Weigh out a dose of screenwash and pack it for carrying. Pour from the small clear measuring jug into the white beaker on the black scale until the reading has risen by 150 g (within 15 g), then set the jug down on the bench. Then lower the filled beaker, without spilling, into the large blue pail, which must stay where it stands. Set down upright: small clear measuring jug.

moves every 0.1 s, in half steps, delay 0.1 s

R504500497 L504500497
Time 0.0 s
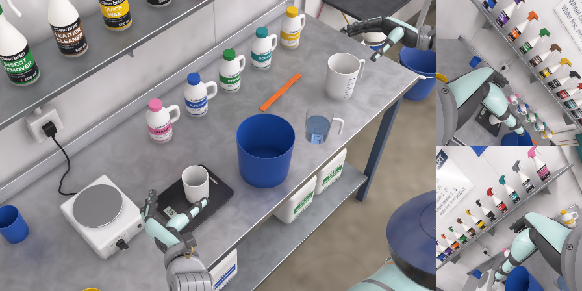C552 R585712497409526467464492593096t515488623i521606624m504606625r487607622e675774467 L470716384530522593595481473096t515512623i521394624m504394625r487393622e474771287

R504500497
R503498495496498503500
R500496491493496505500
R497492487487496509500e488502505
R495490484480494513500e491500504
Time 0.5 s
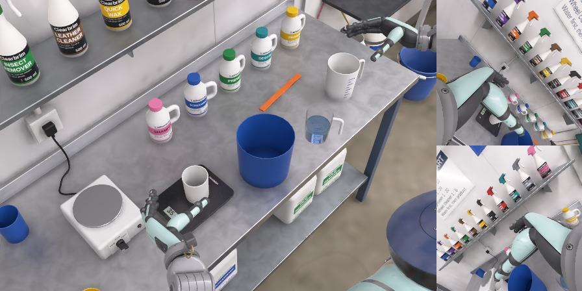C552 R584711496409522464462495592096t515488623i521606624m504606625r487607622e675774467 L470716384531522593595481473096t515512623i521394624m504394625r487393622e474771287

R494486481476490517500e492506503
R495484479470488521500e489504504
R495480479462486522500e489506504
R494476477457484523500e488504505
R495474478451482527500e489506504
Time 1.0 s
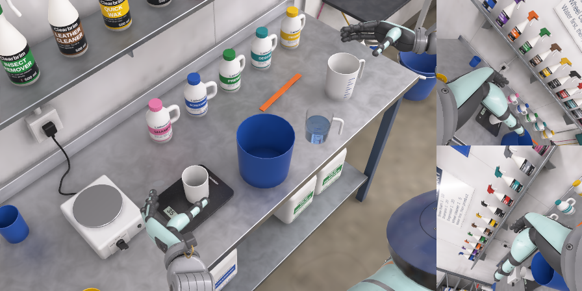C552 R581705491412494452452514586096t515488623i521606624m504606625r487607622e676775466 L470716384531522593595481473096t515512623i521394624m504394625r487393622e474771287

R498472481444480528500e489508504
R502470487437478529500e489506504
R505472494430474528500e489508504
R509470500426472528500e489508504
R511474510419472529500e489508504
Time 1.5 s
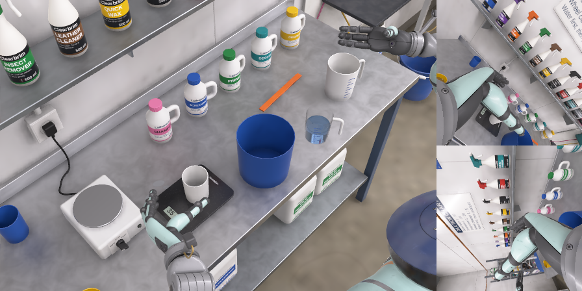C552 R581695488431444454429542556096t515488623i521606624m504606625r487607622e678776465 L470716384531522593595481473096t515512623i521394624m504394625r487393622e474771287

R513478520412470528500e490512502
R513484531410468529500e487508504
R515492541405466529500e487508504
R516506553399464528500e487512503
R513518560396462529500e487512503
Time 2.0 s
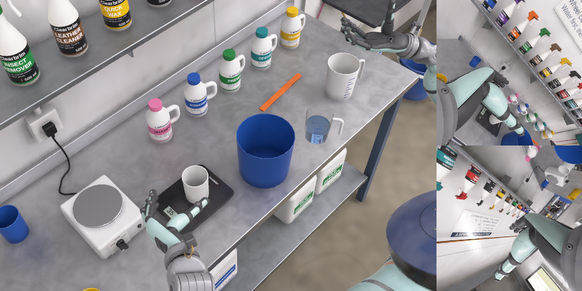C552 R584689498458409505409541489096t515488623i521606624m504606625r487607622e680777464 L470716384531522593595481473096t515512623i521394624m504394625r487393622e474771287

R510530565394462530500
R507544566394464530500
R505558567393466532500
R502574564390466532500
R499586560389468534500
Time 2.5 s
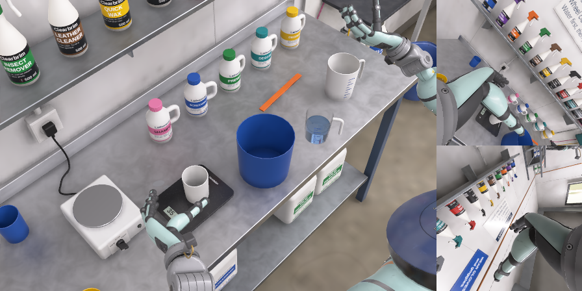C552 R584702520465444575420476445096t515488623i521606624m504606625r487607622e682779462 L470716384531522593595481473096t515512623i521394624m504394625r487393622e474771287

R498596553391474535500
R497602543394478534500e488506505
R496608531395482535500e491504504
R496614522398486534500e491506504
R496614512401490533500e491504504
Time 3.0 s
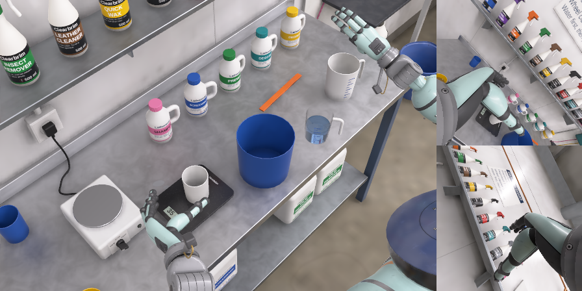C552 R581733534451521585448415491096t515488623i521606624m504606625r487607622e684780460 L470716384531522593595481473096t515512623i521394624m504394625r487393622e474771287

R499610502404496531500e488506505
R500606491408500528500e488506505
R501602485416504525500e487512504
R505596480422506522500e487510504
R507588477426508519500e486510506
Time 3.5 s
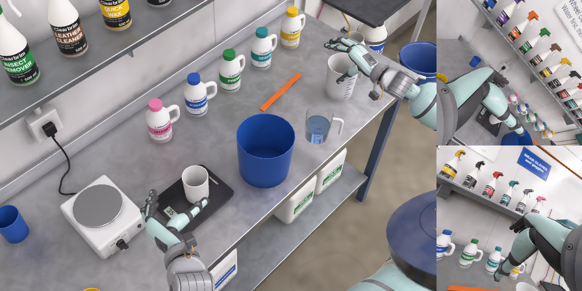C552 R578765533438565544470429563096t515488623i521606624m504606625r487607622e686781458 L470716384531522593595481473096t515512623i521394624m504394625r487393622e474771287

R509580473432512515500e485508508
R510572471438512512500e483514507
R510560471447512512500e481516506
R512552472454512508500e481516506
R512544475462512505500e480516508
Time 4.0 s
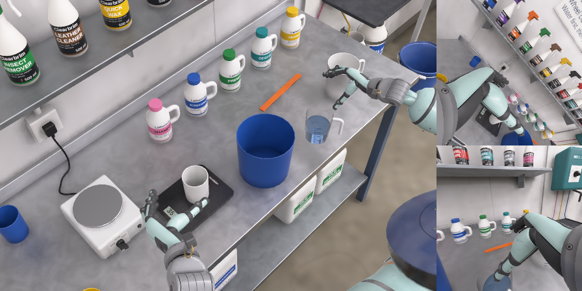C552 R579785525431572509485475596096t515488623i521606624m504606625r487607622e688780457 L470716384531522593595481473096t515512623i521394624m504394625r487393622e474771287

R511536479469510505500e480516508
R510528480474508503500
R510518485481506502500
R510512489490502502500
hold
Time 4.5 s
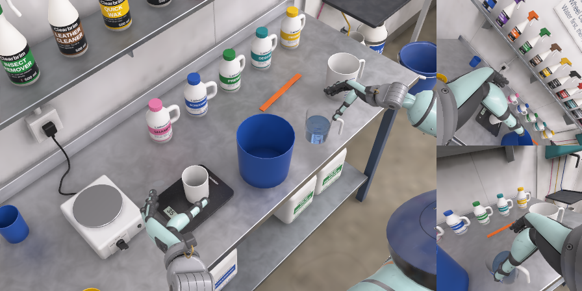C552 R579794520430571495493500600096t515488623i521606624m504606625r487607622e688780457 L470716384531522593595481473096t515512623i521394624m504394625r487393622e474771287

hold
hold
hold
R508500497500502500500
R511498496
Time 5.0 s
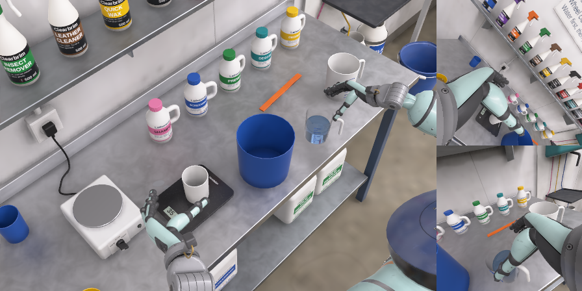C552 R579794520430571495493500600096t515488623i521606624m504606625r487607622e688780457 L470716384531522593595481473096t515512623i521394624m504394625r487393622e474771287

R512498495
hold
hold
hold
R505504498
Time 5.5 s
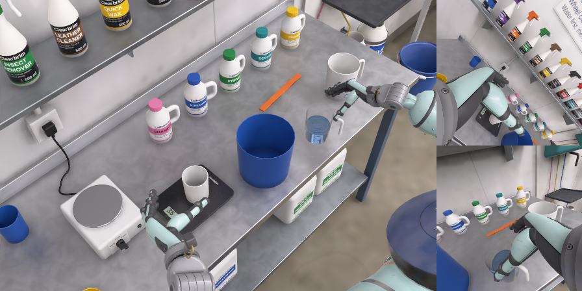C552 R580793520430571495493500600096t515488623i521606624m504606625r487607622e689780456 L470716384531522593595481473096t515512623i521394624m504394625r487393622e474771287

R502514496
R497526496500500500500
R492538498
R486546497
R482552496
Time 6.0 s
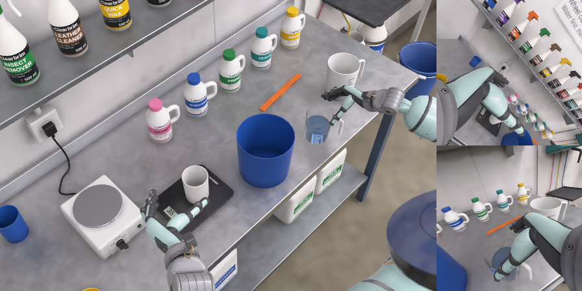C552 R577800520430571495493500600096t515488623i521606624m504606625r487607622e687784456 L470716384531522593595481473096t515512623i521394624m504394625r487393622e474771287

R482548496
R482542496e459540506
R485532495
R488524496
R495516497
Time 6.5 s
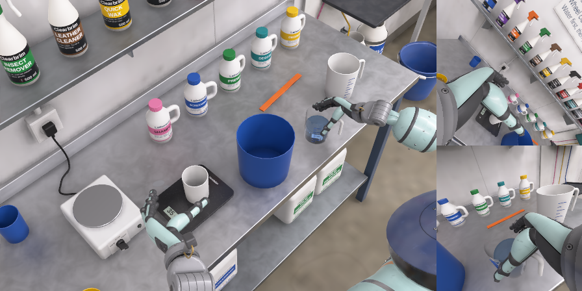C552 R572811519429571495493500600096t515487623i521606624m504606625r487607622e681792456 L470716384531522593595481473096t515512623i521394624m504394625r487393622e474771287

R499512497
hold
R502504496
Rt500502500
R504500497
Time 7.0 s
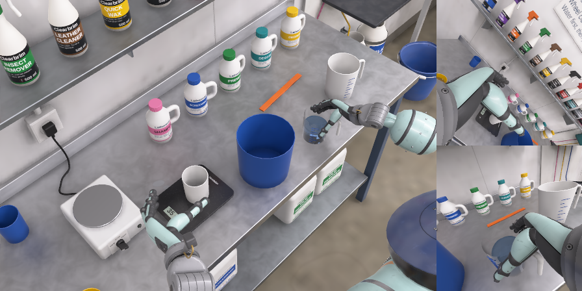C552 R570814519430571495493500600096t515487623i521607624m504606625r487607622e680795455 L470716384531522593595481473096t515512623i521394624m504394625r487393622e474771287

Rt500501500i500499500
Rt500499500
Ri500499500
hold
Ri500501500
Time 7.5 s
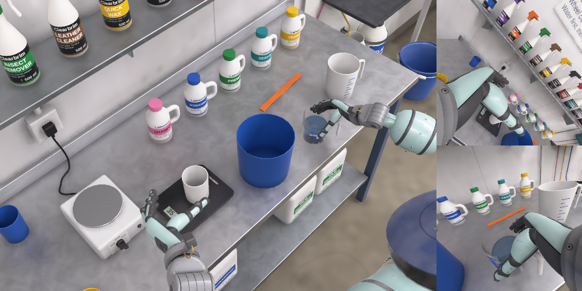C552 R570814519430571495493500600096t515488623i521605624m504606625r487607622e680795455 L470716384531522593595481473096t515512623i521394624m504394625r487393622e474771287

Ri500501500
hold
hold
Rt500504501
Rt500508501m500496500r500496500
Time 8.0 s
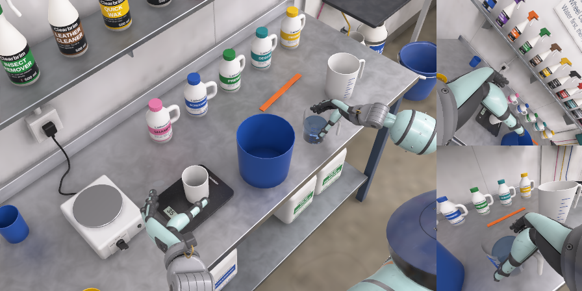C552 R570814519430571495493500600096t515488623i521607624m504606625r487607622e680795455 L470716384531522593595481473096t515512623i521394624m504394625r487393622e474771287

Rt500509501m500495500r500495500
Rt500507500m500495500r500495500
Rt500501500m500495500r500495500
Rm500495500r500495500
Rm500495500r500495500
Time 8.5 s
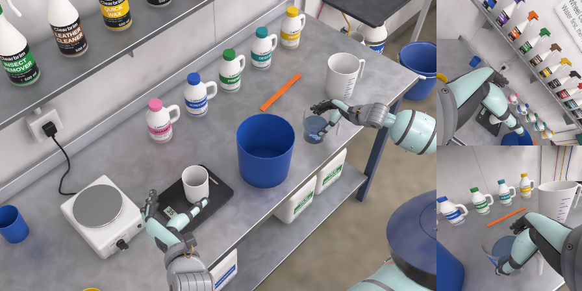C552 R570814519430571495493500600092t515496624i521607624m504600625r488600622e680795455 L470716384531522593595481473096t515512623i521394624m504394625r487393622e474771287

Rm500495500r500495500
Rm500495500r500495500
Rm500495500r500495500
Rm500495500r500495500
Rt500503501i500499501m500499500r500502500
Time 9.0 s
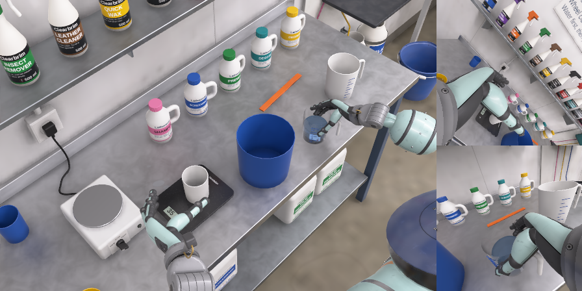C552 R570814519430571495493500600089t515495624i521606624m504593625r488592622e680795455 L470716384531522593595481473096t515512623i521394624m504394625r487393622e474771287

Rt500512502i500494502m500498500
Rt500520502i500490503m500496500
Rt500523501i500489503m500494500
R504496497m500493500 L500502496
R504490497i500493502 L496508496499500502500
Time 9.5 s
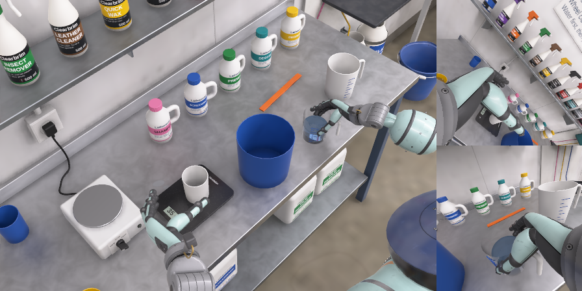C552 R570814519429571495493500600084t515498625i521602626m504592625r488594622e680795455 L470716384531522593595481473096t515512623i521394624m504394625r487393622e474771287

R502478496t501522501 L490518497496498503500
R502464496 L484528496496498503500
R498446495 L478540496496498504500
R496428494t504522501 L470554496492496507500
R490412493 L465564498490496506500
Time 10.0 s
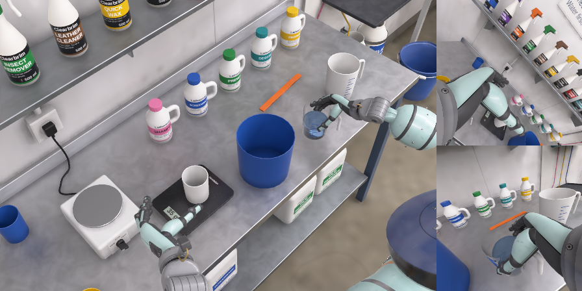C552 R569805519430571495493500600083t513498625i521601626m504592625r488594622e679793457 L465725385528527592596483476096t515512623i521394624m504394625r487393622e476775284

R487404491 L462570501489496508500
R481396488 L460574500489496508500
R478392487 L458574499489496508500
R471400481 L458576499489496508500
R462412477502498501500 L459576497489496508500
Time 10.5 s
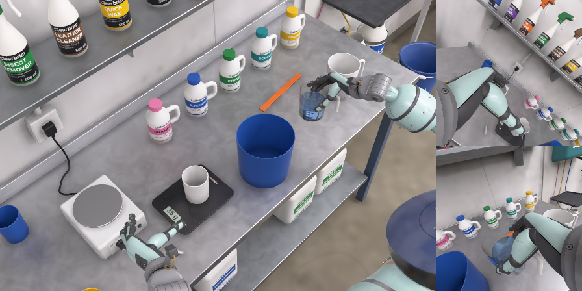C552 R564779517430571496494500600083t514498625i521601626m504592625r488594622e670787465 L453745386523538590597488480096t515512623i521394624m504394625r487393622e480782279

R451428473 L461574498489496508500
R439442470 L460574500489494508500
R427460463502500501500t504522501i499495502 L457576501489494508500
R416476458504500500500 L460574500488496510500
R407488454504500500500 L462570499489496508500
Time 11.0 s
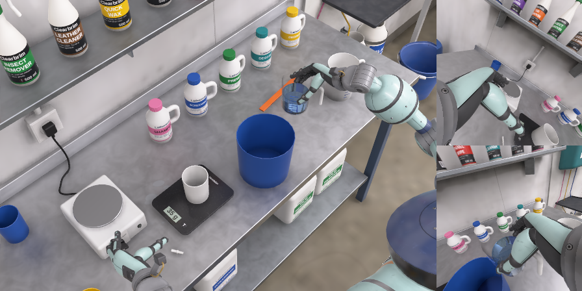C552 R547765509430571496493499600083t515498625i520602626m504592625r488594622e649783472 L440767387515549586599494485096t515512623i521394624m504394625r487393622e484788276

R405492453504500500500e394498501 L465564498492496507500
R403494452e397494496 L472554497492496507500
R403496452504500502500e396496489 L479542498493496505500
R404496450504500500500e397494482 L484530496496498503500
R404496450504500500500e397488478 L491520496498498504500
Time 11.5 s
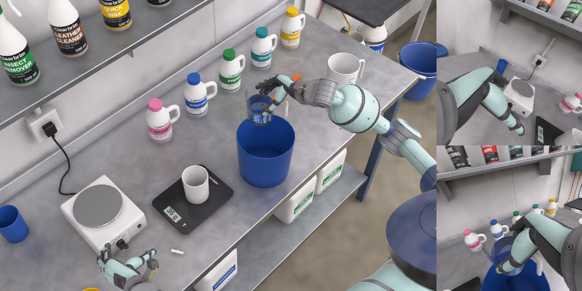C552 R519764497430572498493495600084t516498625i520602625m504592625r488594622e624783472 L431782388510557582599499489096t515512623i521394624m504394625r487393622e486793277

R403496452504500500500t501522501e400486472 L496510496499498502500
R404496450e402484467
R408496452504500500500e407482463
R410498453506500501500e412476461
R419502457507500499500
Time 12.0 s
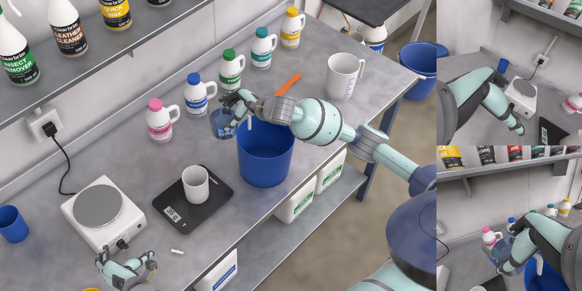C552 R492764484431572501493492599083t515498625i520602625m504592625r488594622e599778465 L430784388509557581599500489096t515512623i521394624m504394625r487393622e486794278

R430506461512500499500
R448516470517500497500
R462522477521500497500
R479528483524500496500
R491536487529500496500
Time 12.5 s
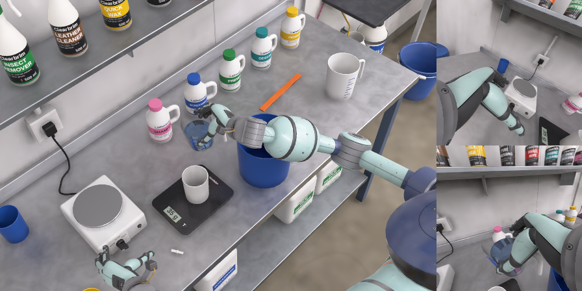C552 R475769477433573512493477597083t515498625i520602625m504592625r488594622e585776456 L430784388509557581599500489096t515512623i521394624m504394625r487393622e486794277

R499540493531500495500
R503542495532500494500t503522501i501495501e500514496
R505542494532500494500
R504536493530500495500
R504530493525500495500
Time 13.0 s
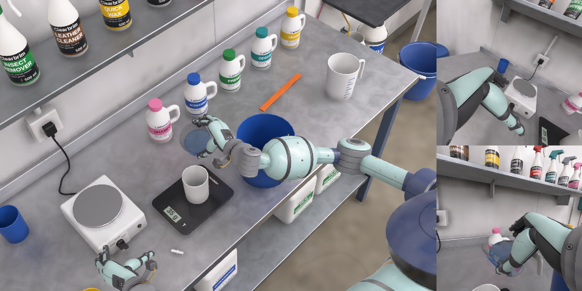C552 R474781476437570533491451587084t515498625i521602626m504591625r488594622e586781455 L430784388509557581599500489096t515512623i521394624m504394625r487393622e486794278

R503524495520500496500
R504516497513500497500
R504508497508500497500
R504502496505500498500t501523501i500497501m500495500
hold
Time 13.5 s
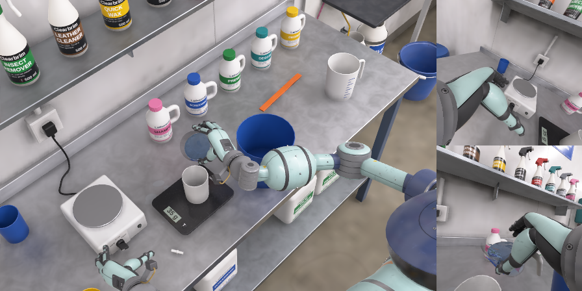C552 R474787476439567543489440579084t516497625i521601626m504591626r488594622e587785455 L430784388509557581599500489096t515512623i521394624m504394625r487393622e486794278

R503496495502500501500
hold
hold
L503498495
R504494497 L504498493
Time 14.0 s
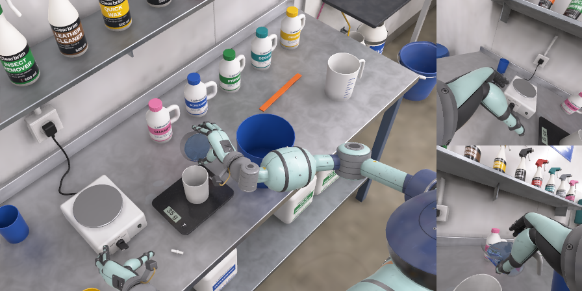C552 R474787476439566543489439578084t516498625i521602625m504592626r488594622e587785454 L430784388509557581599500489096t515512623i521394624m504394625r487393622e486794278

L504496491
R503492495 L504496491
hold
Rt500522501m500494500
R504496497 L503498495
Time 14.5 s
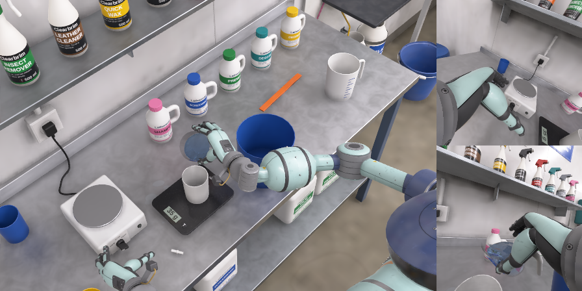C552 R474787476439566543489439578084t516498625i521602625m504592626r488594622e587785454 L430784388509557581599500489096t515512623i521394624m504394625r487393622e487793277

hold
hold
hold
hold
hold
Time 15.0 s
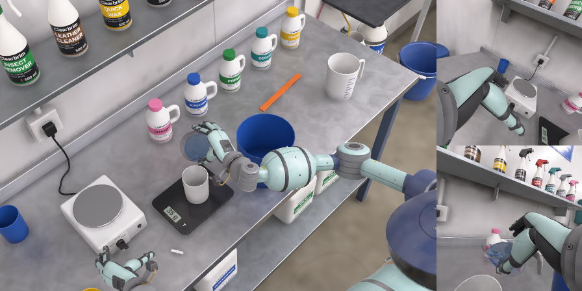C552 R474787476439566543489439578084t515499625i521603625m503592626r488594622e587785454 L430784388509557581599500489096t515512623i521394624m504394625r487393622e487793277

hold
hold
hold
hold
hold
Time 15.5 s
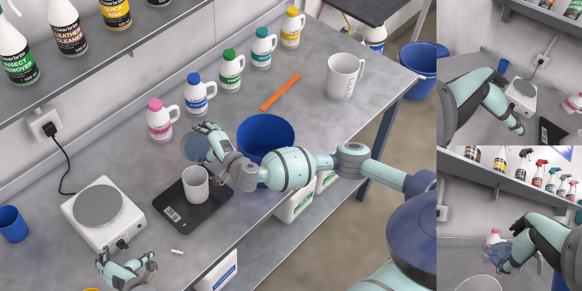C552 R474787476439566543489439578084t515499625i521603625m503592626r488594622e587785454 L430784388509557581599500489096t515512623i521394624m504394625r487393622e487793277

hold
hold
hold
hold
hold
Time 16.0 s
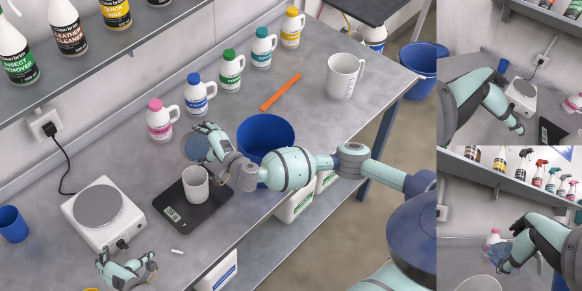C552 R474787476439566543489439578084t515499625i521603625m503592626r488594622e587785454 L430784388509557581599500489096t515512623i521394624m504394625r487393622e487793277

hold
hold
hold
hold
hold
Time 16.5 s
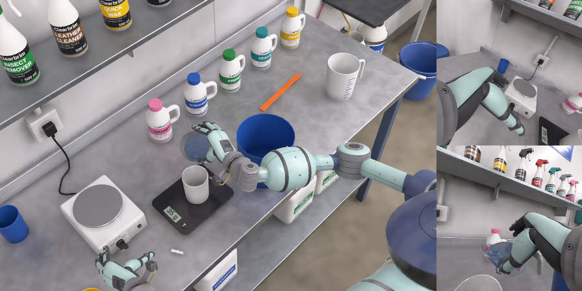C552 R474787476439566543489439578084t515499625i521603625m503592626r488594622e587785454 L430784388509557581599500489096t515512623i521394624m504394625r487393622e487793277

hold
hold
hold
hold
R500500496513500497500
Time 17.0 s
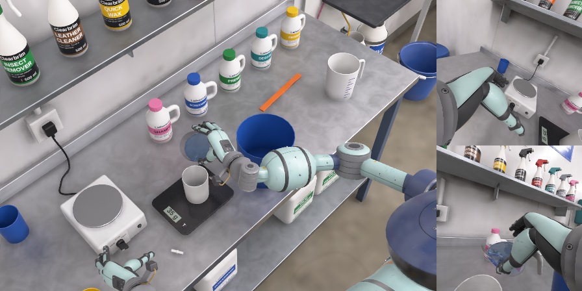C552 R474787476439566543489439578084t515499625i521603625m503592626r488594622e587785454 L430784388509557581599500489096t515512623i521394624m504394625r487393622e487793277

R497506496525500495500
R498502495530500495500
R501496494530500495500
R504492493530500495500
R504492493527500495500e489490495
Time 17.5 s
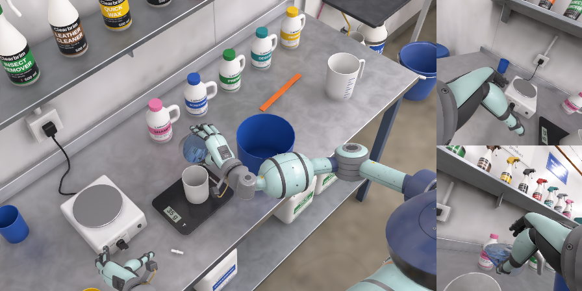C552 R473788476442558558486423563084t515499625i521603625m503592626r488594622e586785453 L430784388509557581599500489096t515512623i521394624m504394625r487393622e487793277

R504492493520500496500i500490502m501494499r500499500
R504494496510500498500
hold
R504496497503500499500t501522500m500492499r500499500
R502496496505500498500
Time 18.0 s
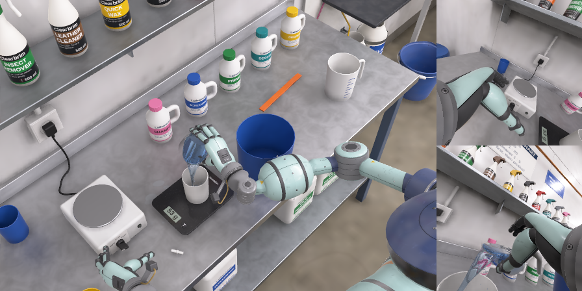C552 R473787476443552564484417553080t515499625i520597626m504593625r488593622e586784454 L430784388509557581599500489096t515512623i521394624m504394625r487393622e487793277

R503496495
R503496495504500500500t501522500i500494502r500499500
R504494496504500500500
R504494496504500500500
R504494497504500500500
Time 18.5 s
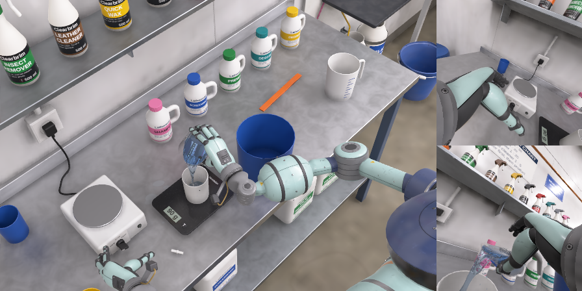C552 R473787475444550566484415550082t515498624i520599626m504591625r488592622e585784454 L430784388509557581599500489096t515512623i521394624m504394625r487393622e487793277

R502496496504500500500
hold
R503496495503498499500
hold
hold
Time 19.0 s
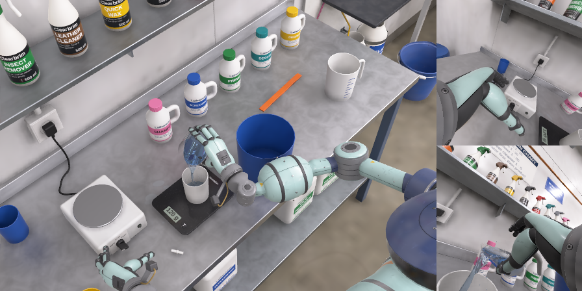C552 R473787475444548567483414547082t515498624i520599626m504591625r488592622e585784454 L430784388509557581599500489096t515512623i521394624m504394625r487393622e487793277

R504496496504500500500
R504496496507500499500
R502496496507502499500
R502494496507500499500
R503494495505500498500
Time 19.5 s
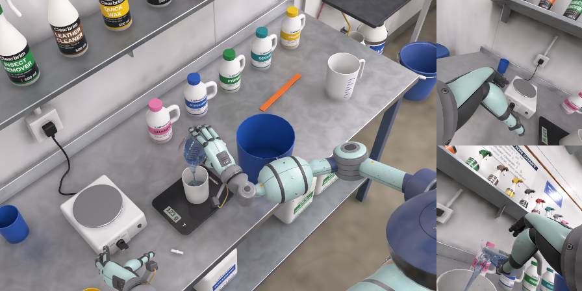C552 R473787475444546569482412544082t515498624i520599626m504591625r488592622e585784454 L430784388509557581599500489096t515512623i521394624m504394625r487393622e487793277

R504496496504500500500
R504496496504500500500
R504498497505500498500
R502496496
R503496495504500500500
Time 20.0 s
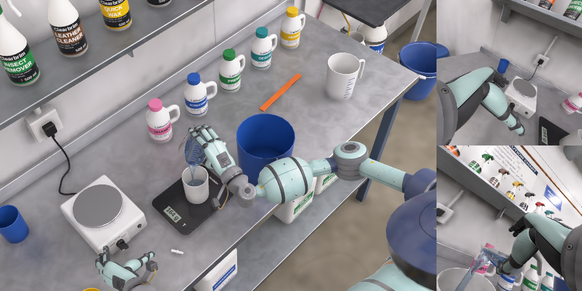C552 R473787475445543571481410540082t515498624i520599626m504591625r488592622e585784454 L430784388509557581599500489096t515512623i521394624m504394625r487393622e487793277

R503496495504500500500
R504496497
R504496500487500503500
R506498505470500505500
R506502505465500507500e494502495
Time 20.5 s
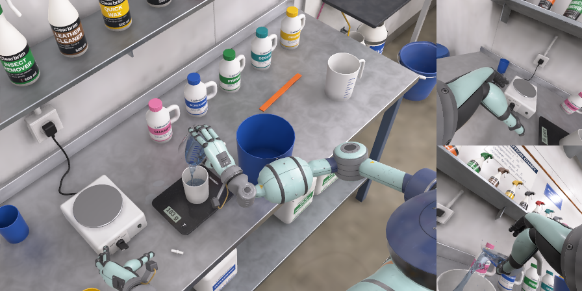C552 R473786475444546569482412545082t515498624i520599626m504591625r488592622e585784453 L430784388509557581599500489096t515512623i521394624m504394625r487393622e487793277

R504502504465500507500e493496496
R504498502470500505500
R504496500479500505500
R504498497489500504500
R504498497
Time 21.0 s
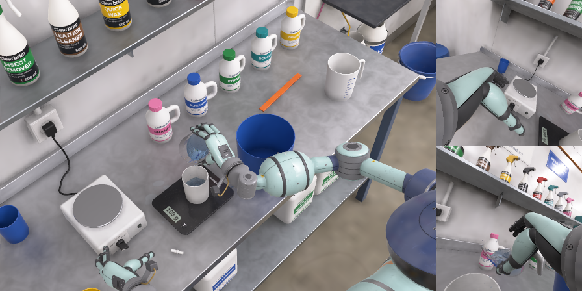C552 R473788476441560554487427567082t515498624i520599626m504591625r488592622e586784454 L430784388509557581599500489096t515512623i521394624m504394625r487393622e487793277

R504496497500500500500
hold
hold
R504494497497500501500
R504494497495500502500
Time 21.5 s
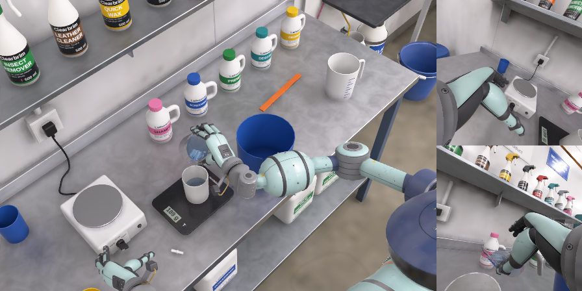C552 R473788476441561554487427568082t515498624i520599626m504591625r488592622e586785454 L430784388509557581599500489096t515512623i521394624m504394625r487393622e487793277

R504492497490500502500
R503488499485500504500
R503478499479500505500
R503472499473500505500
R504464500468500506500
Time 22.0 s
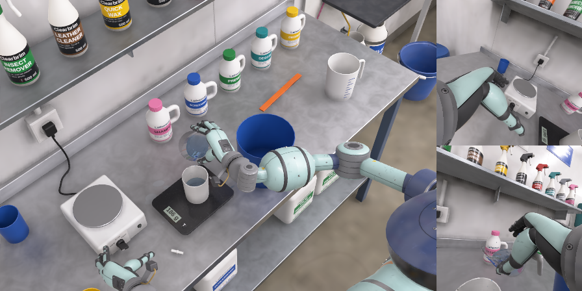C552 R473785476439566544489438578082t515498624i520599626m504591625r488592622e586784454 L430784388509557581599500489096t515512623i521394624m504394625r487393622e487793277

R504458500465500507500
R504452502465500507500e483472498
R505446503465500507500e483468498
R509446504465500507500e485470499
R513450504468500506500e487476498
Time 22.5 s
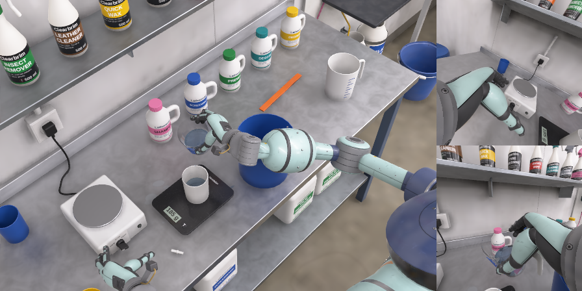C552 R473773477434573520492467594082t514498624i520599626m504591625r488592622e584779455 L430784388509557581599500489096t515512623i521394624m504394625r487393622e487793277

R527456509472502506500e499480506
R539462515475500505500
R557472524480500504500
R573480529487500503500
R585488536490500502500
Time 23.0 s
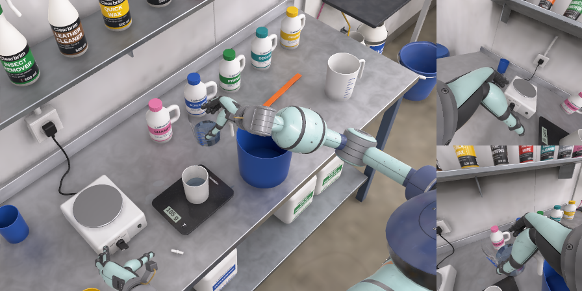C552 R483764481431572503493489599082t514498624i520599626m504591625r488592622e588776459 L430784388509557581599500489096t515512623i521394624m504394625r487393622e487793277

R594494540493500501500
R600496541e575516533
R602496542497500501500e579512530
R602496542496500500500e577512525
R604498543496500500500e580514520
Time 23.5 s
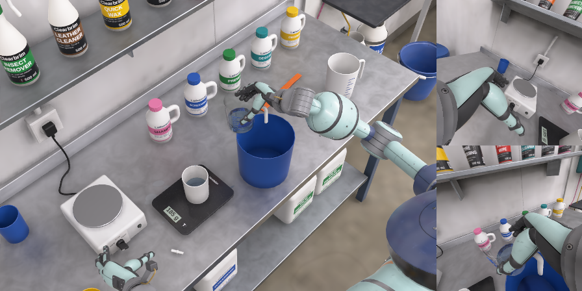C552 R509763492430572500493494600082t514498624i521599626m504591625r488592622e609781469 L430784388509557581599500489096t515512623i521394624m504394625r487393622e487793277

R602498542496500500500e580510515
R600496541496500500500t504524501
R600500541497500501500
R598506540497500501500
R591518536496500500500
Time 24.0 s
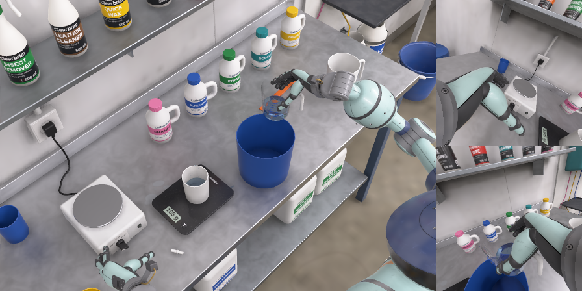C552 R537764504430571497493497600082t515498624i521599626m504591625r488592622e634783473 L430784388509557581599500489096t515512623i521394624m504394625r487393622e487793277

R584530533497500501500
R574548530497500501500
R567562527e566518479
R558576522e562520475
R553588520t501524500e555524471
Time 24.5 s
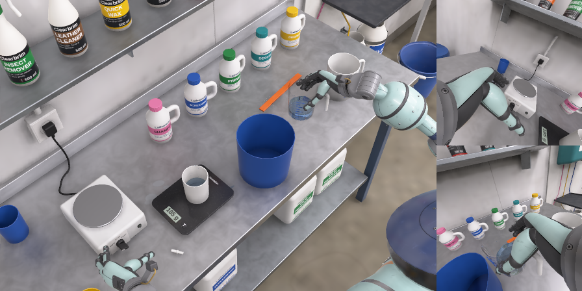C552 R557777513430571495493500600082t515498624i520599626m504591625r488592622e659787469 L430784388509557581599500489096t515512623i521394624m504394625r487393622e487793277

R549594518e546524471
R546590516
R540582513500502500500
R533574510
R526562506
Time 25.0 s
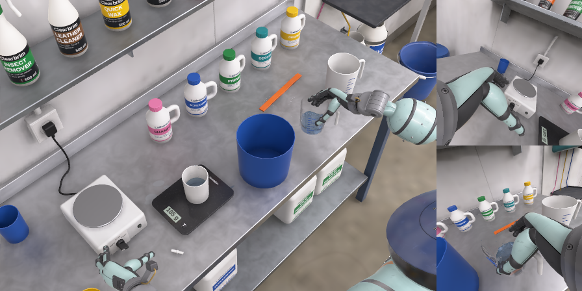C552 R567801518430571495493500600082t514498624i521599626m503591625r488592622e677790460 L430784388509557581599500489096t515512623i521394624m504394625r487393622e487793277

R521550504
R512536499
R506522496
R505512498
R505506498
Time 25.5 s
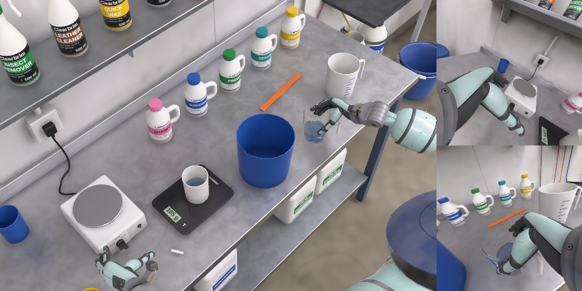C552 R570812519430571495493500600082t514498624i521599626m504591625r488592622e680794456 L430784388509557581599500489096t515512623i521394624m504394625r487393622e487793277

R504502497
hold
hold
hold
hold
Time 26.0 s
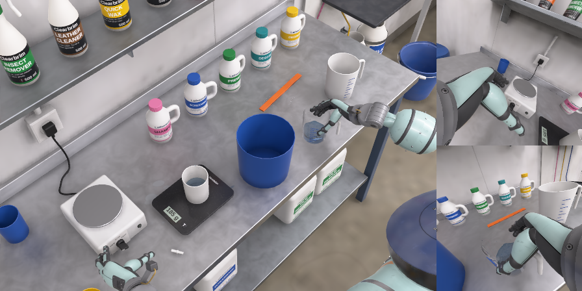C552 R570813519430571495493500600082t514498624i521599626m504591625r488592622e680794456 L430784388509557581599500489096t515512623i521394624m504394625r487393622e487793277

R506498496t503524500m500493500
R506500496
hold
hold
R504498497t502519501i499493501m500494500
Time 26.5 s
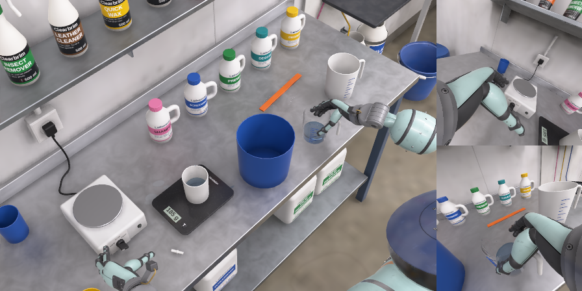C552 R570813519430571495493500600082t515498624i520599626m504591625r488592622e680794456 L430784388509557581599500489096t515512623i521394624m504394625r487393622e487793277

Rt501507501i500498501m500498500
Rt499500500i501500500m500501500
R505496498t500501500i501501500r500501500
R508492497t500501500i500502499m500502500r500502500
R513484497t501501500m500502500
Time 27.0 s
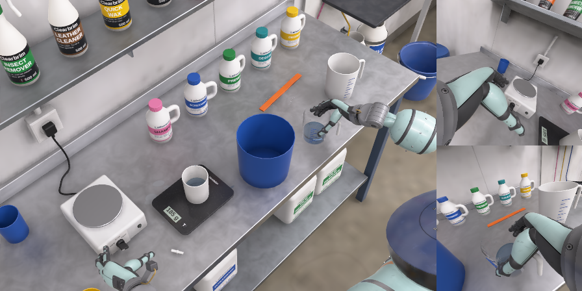C552 R570813519430571495493500600086t514495624i521600626m504592625r488593622e680794456 L430784388509557581599500489096t515512623i521394624m504394625r487393622e487793277

R521470499t501499501m500503500r500503500
R527456500t501494500i500504499m500508500r500508500
R526440497t501491498i501508497m500513500r500510500
R521428495501498498500t500494498i501509497r500508500
R502422487504492496500t500498499i501505498r500506500
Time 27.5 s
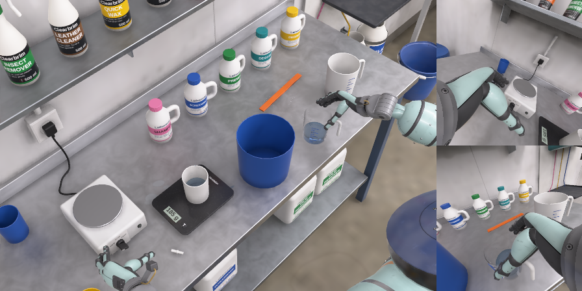C552 R575802519430571495493500600096t516488623i521601626m503603625r488602622e684788457 L430784388509557581599500489096t515512623i521394624m504394625r487393622e487793277

R478424478507488490500
R451434469510482485500
R431444459513478482500
R420452454516476481500
R415454451516474481500
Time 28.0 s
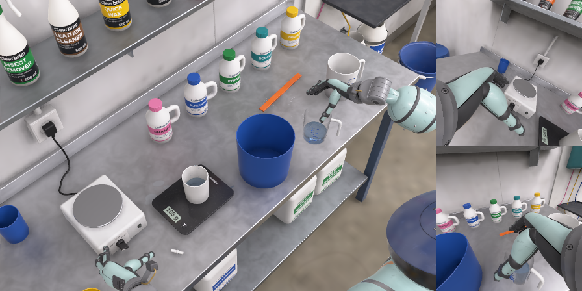C552 R563785512441580492477493597096t515488623i521602626m503606625r487607622e674784465 L430784388509557581599500489096t515512623i521394624m504394625r487393622e487793277

R413460450513476482500
R410468448513478482500
R408480447513478482500
R408490447512480484500
R409494446512480486500
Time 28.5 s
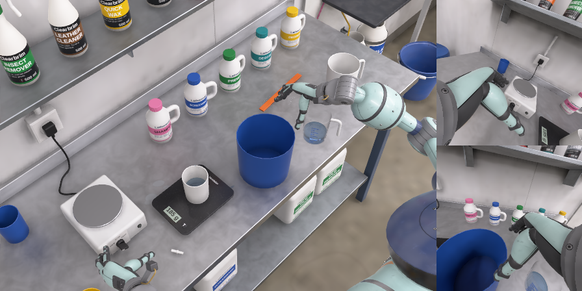C552 R539778498459591492455487588096t515488623i521602626m503606625r487607622e644783473 L430784388509557581599500489096t515512623i521394624m504394625r487393622e487793277

R407496445512480486500
R405496444512480486500e390476492
R407496445512482486500
R408496443512482486500
R406498442512480486500
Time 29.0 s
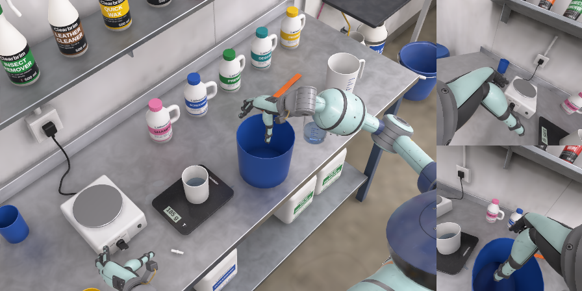C552 R513778484474596496438486577096t515488623i521602626m503606625r487607622e617778472 L430784388509557581599500489096t515512623i521394624m504394625r487393622e487793277

R409500446512482486500
R410504447512484486500
R415512446510486489500
R420520449508488493500
R426532452505490494500
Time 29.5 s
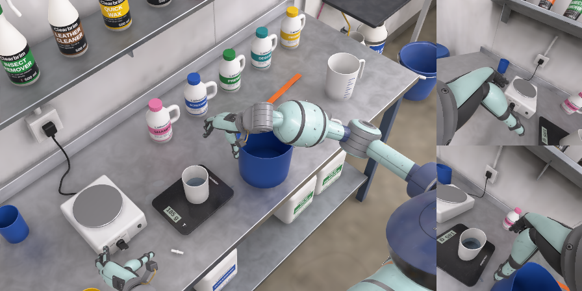C552 R488780470487599503425488565096t515488623i521602626m503606625r487607622e591770463 L430784388509557581599500489096t515512623i521394624m504394625r487393622e487793277

R430538456504492496500
R439536461504494497500e441490448
R450530466504496497500e450486453
R466520474503498499500e461490461
R481512484502498501500e473490473
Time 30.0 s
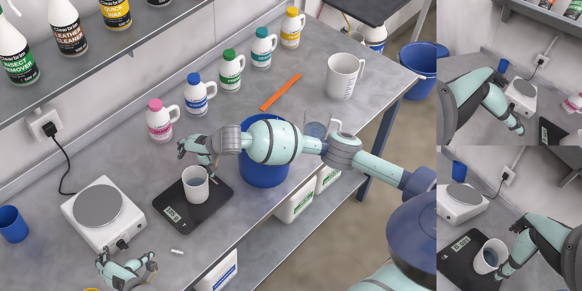C552 R470790460492600506420490559096t515488623i521602626m503606625r487607622e576768450 L430784388509557581599500489096t515512623i521394624m504394625r487393622e487793277

R495502493
hold
R504500496500500500500
hold
R504498497
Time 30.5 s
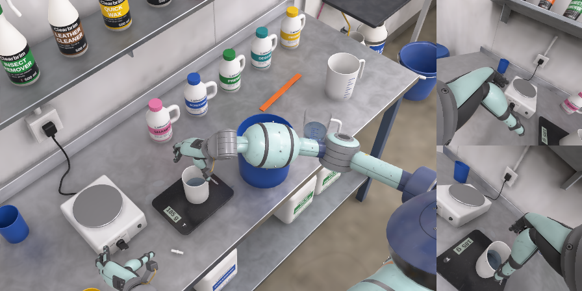C552 R469791459492599506420489559096t515488623i521602626m503606625r487607622e574767448 L430784388509557581599500489096t515512623i521394624m504394625r487393622e487793277

hold
hold
hold
hold
hold
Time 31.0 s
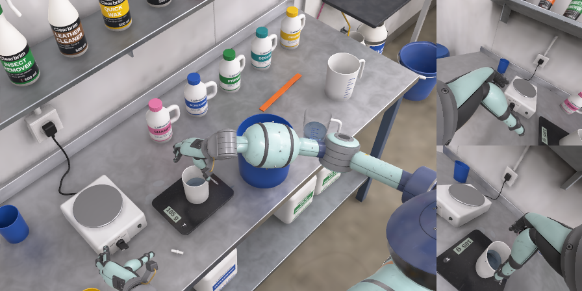C552 R469791459492599506420490559096t515488623i521602626m503606625r487607622e574767448 L430784388509557581599500489096t515512623i521394624m504394625r487393622e487793277

R504506496
R504514496
R504524496
R504534496
R505544494
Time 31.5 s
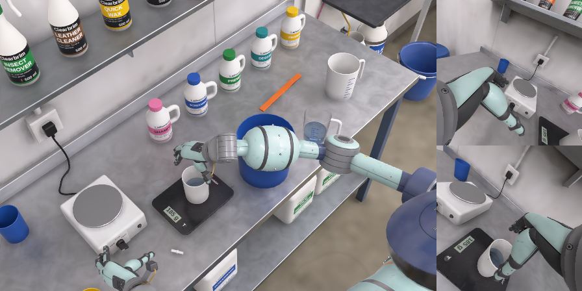C552 R469795459492599506420490559096t515488623i521602625m503606625r487607622e574769448 L430784388509557581599500489096t515512623i521394624m504394625r487393622e487793277

R505548494
R504542496
R504534497
R505524498
R505514498
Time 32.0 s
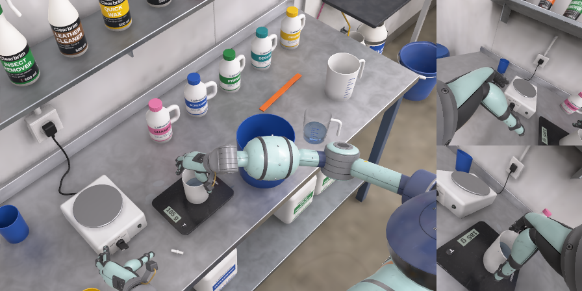C552 R469807458492599506420490559096t515488623i521602625m503606625r487607622e575776448 L430784388509557581599500489096t515512623i521394624m504394625r487393622e487793277

R504504497
Ri500504498
Ri500505498
Ri500506498
Rt500502501i500504498m501499500
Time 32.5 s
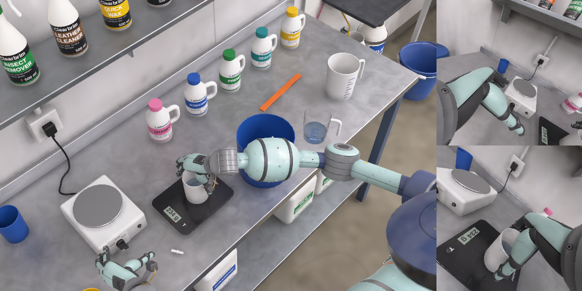C552 R469808458492599506420490559096t515488623i521603625m503606625r487607622e576777448 L430784388509557581599500489096t515512623i521394624m504394625r487393622e487793277

Rt500511502i500501500m501495501r500496500
Ri500499500m500494500r500495500
Rm500495500
Rt500505500m500495500r500496500
Rt499504500i500501500m500495500r500496500
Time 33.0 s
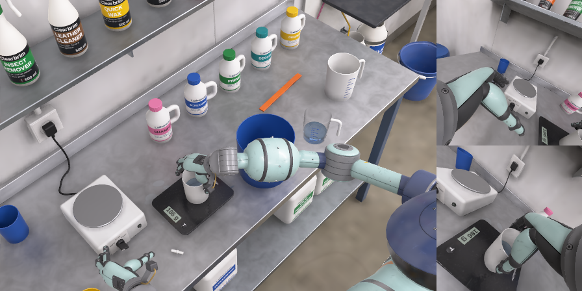C552 R469808458492599506420490559089t516499625i521605624m504600625r488602622e576777448 L430784388509557581599500489096t515512623i521394624m504394625r487393622e487793277

Rt499504500m500495500r500496500
Rt500505500m500495500r500496500
Rt500499500m500495500r500496500
Rt500499500m500495500r500495500
Rt500504500i500498501m500499500r500499500
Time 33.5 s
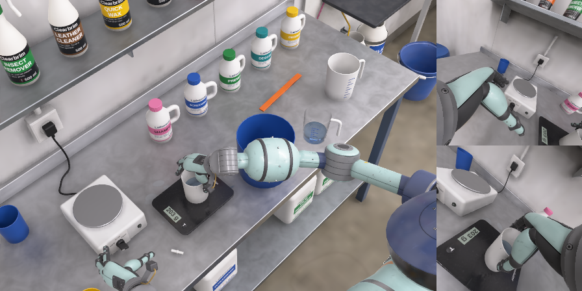C552 R469808458492599506420490559082t515502624i521606624m504593625r488595622e576777448 L430784388509557581599500489096t515512623i521394624m504394625r487393622e487793277

Rt500512500i500495502m500499500
Rt501518500i500492502m500497500r500501500
R504494497i500492502m500494500
R504490497t500516500m500492500r500499500
R505480498t500517499
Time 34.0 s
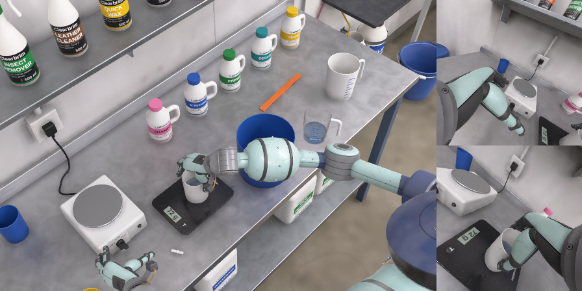C552 R469808458492599506420490559077t515504625i521600626m504592625r488595622e576777448 L430784388509557581599500489096t515512623i521394624m504394625r487393622e487793277

R512468499t500518499i499497501
R521452504t501519499e498474508
R527438509
R536426513
R543418517
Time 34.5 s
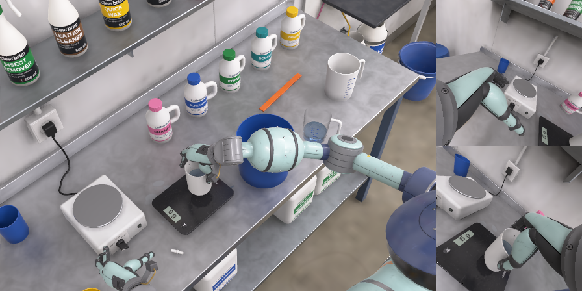C552 R473797460491599506420489559076t515505624i521601626m504593626r488594622e578772451 L430784388509557581599500489096t515512623i521394624m504394625r487393622e487793277

R550410520t500516499
R556406521
R560408523e525458526
R562414524
R564422528
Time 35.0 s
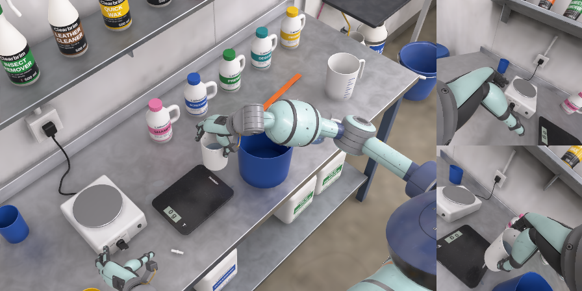C552 R487773467491599507420489559076t516505624i521601626m504593626r488594622e585763460 L430784388509557581599500489096t515512623i521394624m504394625r487393622e487793277

R568440529
R573460532
R581474536
R581492534t499516499i500496501
R580504533
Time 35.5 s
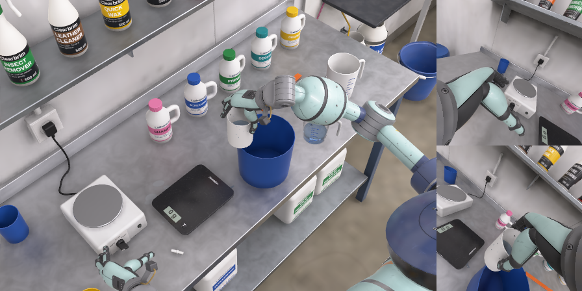C552 R507761476491599507420489559076t516505624i521601626m504593626r488594622e599759469 L430784388509557581599500489096t515512623i521394624m504394625r487393622e487793277

R571510528e553516520
R555508523e547512514
R539506515
R527502509
R516502504
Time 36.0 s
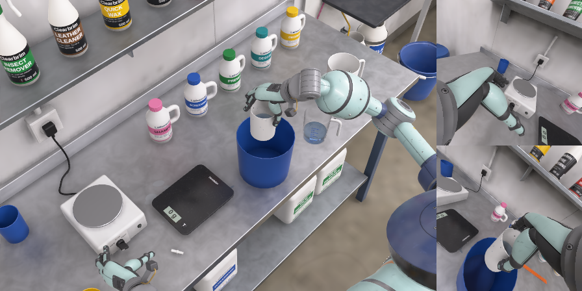C552 R522764483491599507420489559076t514505624i521601626m504592626r488594622e615763475 L430784388509557581599500489096t515512623i521394624m504394625r487393622e487793277

hold
hold
hold
hold
hold
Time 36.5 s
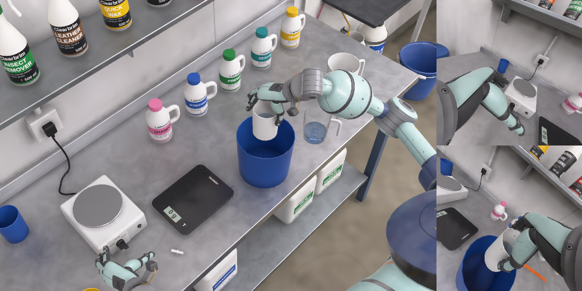C552 R523764484492599507420490559076t514505624i521601626m504592626r488594622e616763475 L430784388509557581599500489096t515512623i521394624m504394625r487393622e487793277

R502496496
hold
hold
R502504496
R504512497
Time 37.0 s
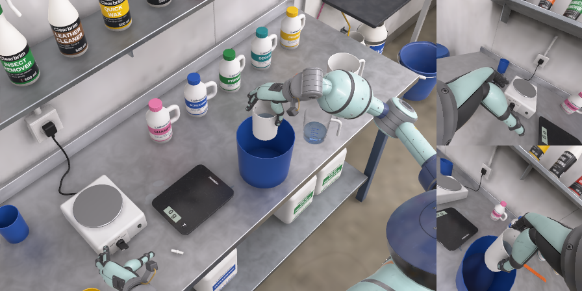C552 R523764484492599507420490559076t514505624i521601626m504592626r488594622e616763475 L430784388509557581599500489096t515512623i521394624m504394625r487393622e487793277

R505530498
R505550498
R505572498
R505584498
R503592499
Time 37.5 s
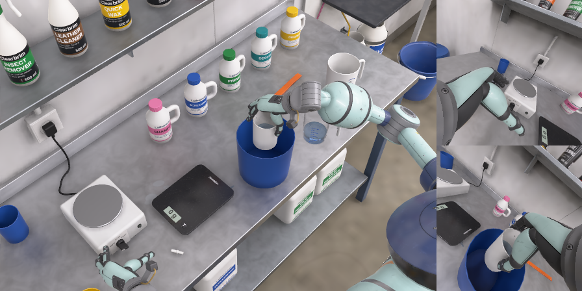C552 R523779484492599507420490559076t514505624i521601626m504592626r488594622e620770475 L430784388509557581599500489096t515512623i521394624m504394625r487393622e487793277

R504596497
R502590496
R502582496
R504566497t501517500i500498501e502526492
R504552497
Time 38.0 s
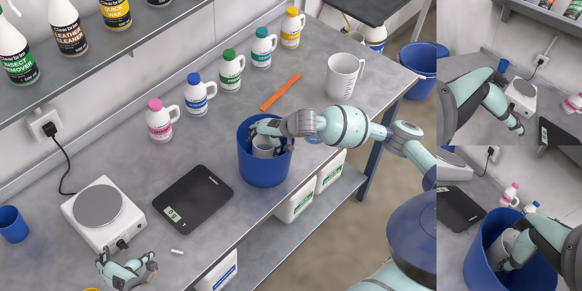C552 R523804484492599506420490559076t514505624i521600626m504592626r488594622e626784472 L430784388509557581599500489096t515512623i521394624m504394625r487393622e487793277

R504534497
R502522496
R502512496
R502506496
hold
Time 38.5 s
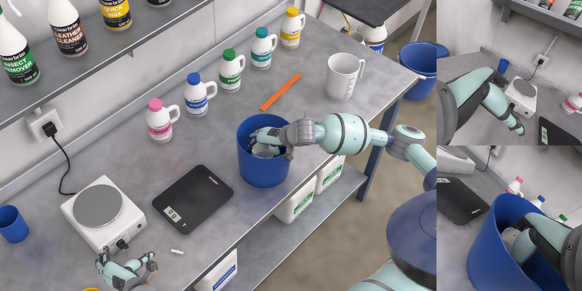C552 R524812484492599506420490559076t515507625i521601626m504594625r488594622e628787471 L430784388509557581599500489096t515512623i521394624m504394625r487393622e487793277

hold
Rt499511500m501493500
Rt500504500i500499500m500498500
Rt500499500i500501500m500501500
Rr500501500
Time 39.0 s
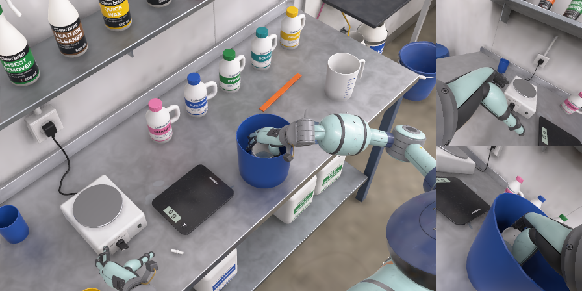C552 R524812484492599506420490559077t515506625i521601626m504594625r488594622e629788471 L430784388509557581599500489096t515512623i521394624m504394625r487393622e487793277

R503496499t500499500i500501500m500501500r500502500
R503490499i500501500m500501500
R502478496t500497500i500502499m500503500r500504500
R502466496t500491500i500502499m500506500r500507500
R502450496t500487499m500506500
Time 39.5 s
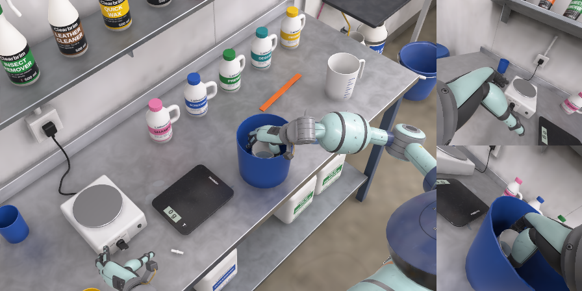C552 R524809484492599507420489559082t515503625i521602625m504597625r488597622e628787471 L430784388509557581599500489096t515512623i521394624m504394625r487393622e487793277

R502432496t500490499
R502416496
R504406496r500501500
R508402493
R514402489
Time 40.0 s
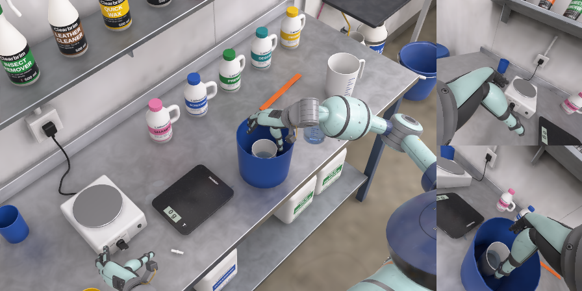C552 R524788484492599507420489559096t515491624i521601626m504602625r488603622e624778474 L430784388509557581599500489096t515512623i521394624m504394625r487393622e487793277

R519416485e481456506
R520430483i500503499
R518452487i500502499
R513472491
R507486495i500501500
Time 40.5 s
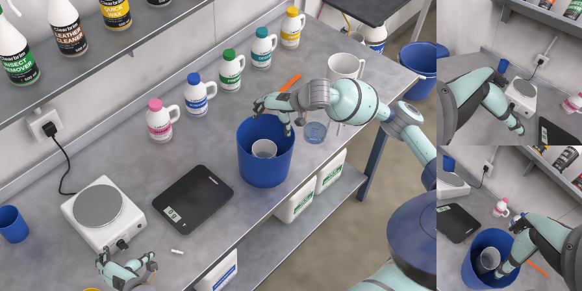C552 R528770481492599507420489559095t515491624i521600626m504602625r488603622e622768476 L430784388509557581599500489096t515512623i521394624m504394625r487393622e487793277

hold
R502498496
hold
hold
hold
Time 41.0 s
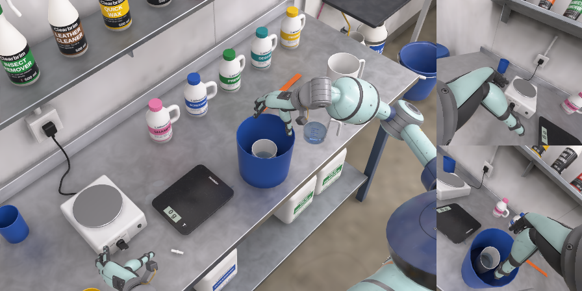C552 R529769480492599507420490559096t515491624i521602625m504602625r488603622e622767476 L430784388509557581599500489096t515512623i521394624m504394625r487393622e487793277

hold
hold
hold
hold
hold
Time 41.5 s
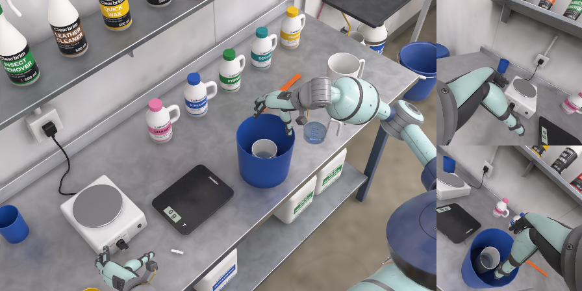C552 R529769480492599507420490559096t515491624i521602625m504602625r488603622e622767476 L430784388509557581599500489096t515512623i521394624m504394625r487393622e487793277

hold
hold
hold
hold
hold
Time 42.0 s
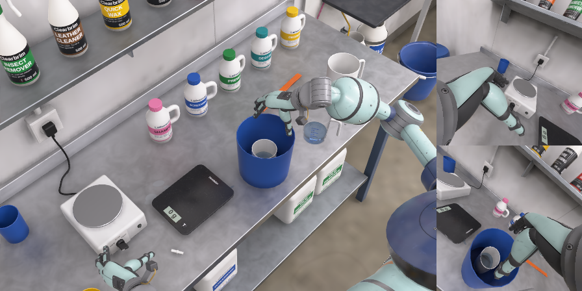C552 R529769480492599507420490559096t515491624i521602625m504602625r488603622e622767476 L430784388509557581599500489096t515512623i521394624m504394625r487393622e487793277

done
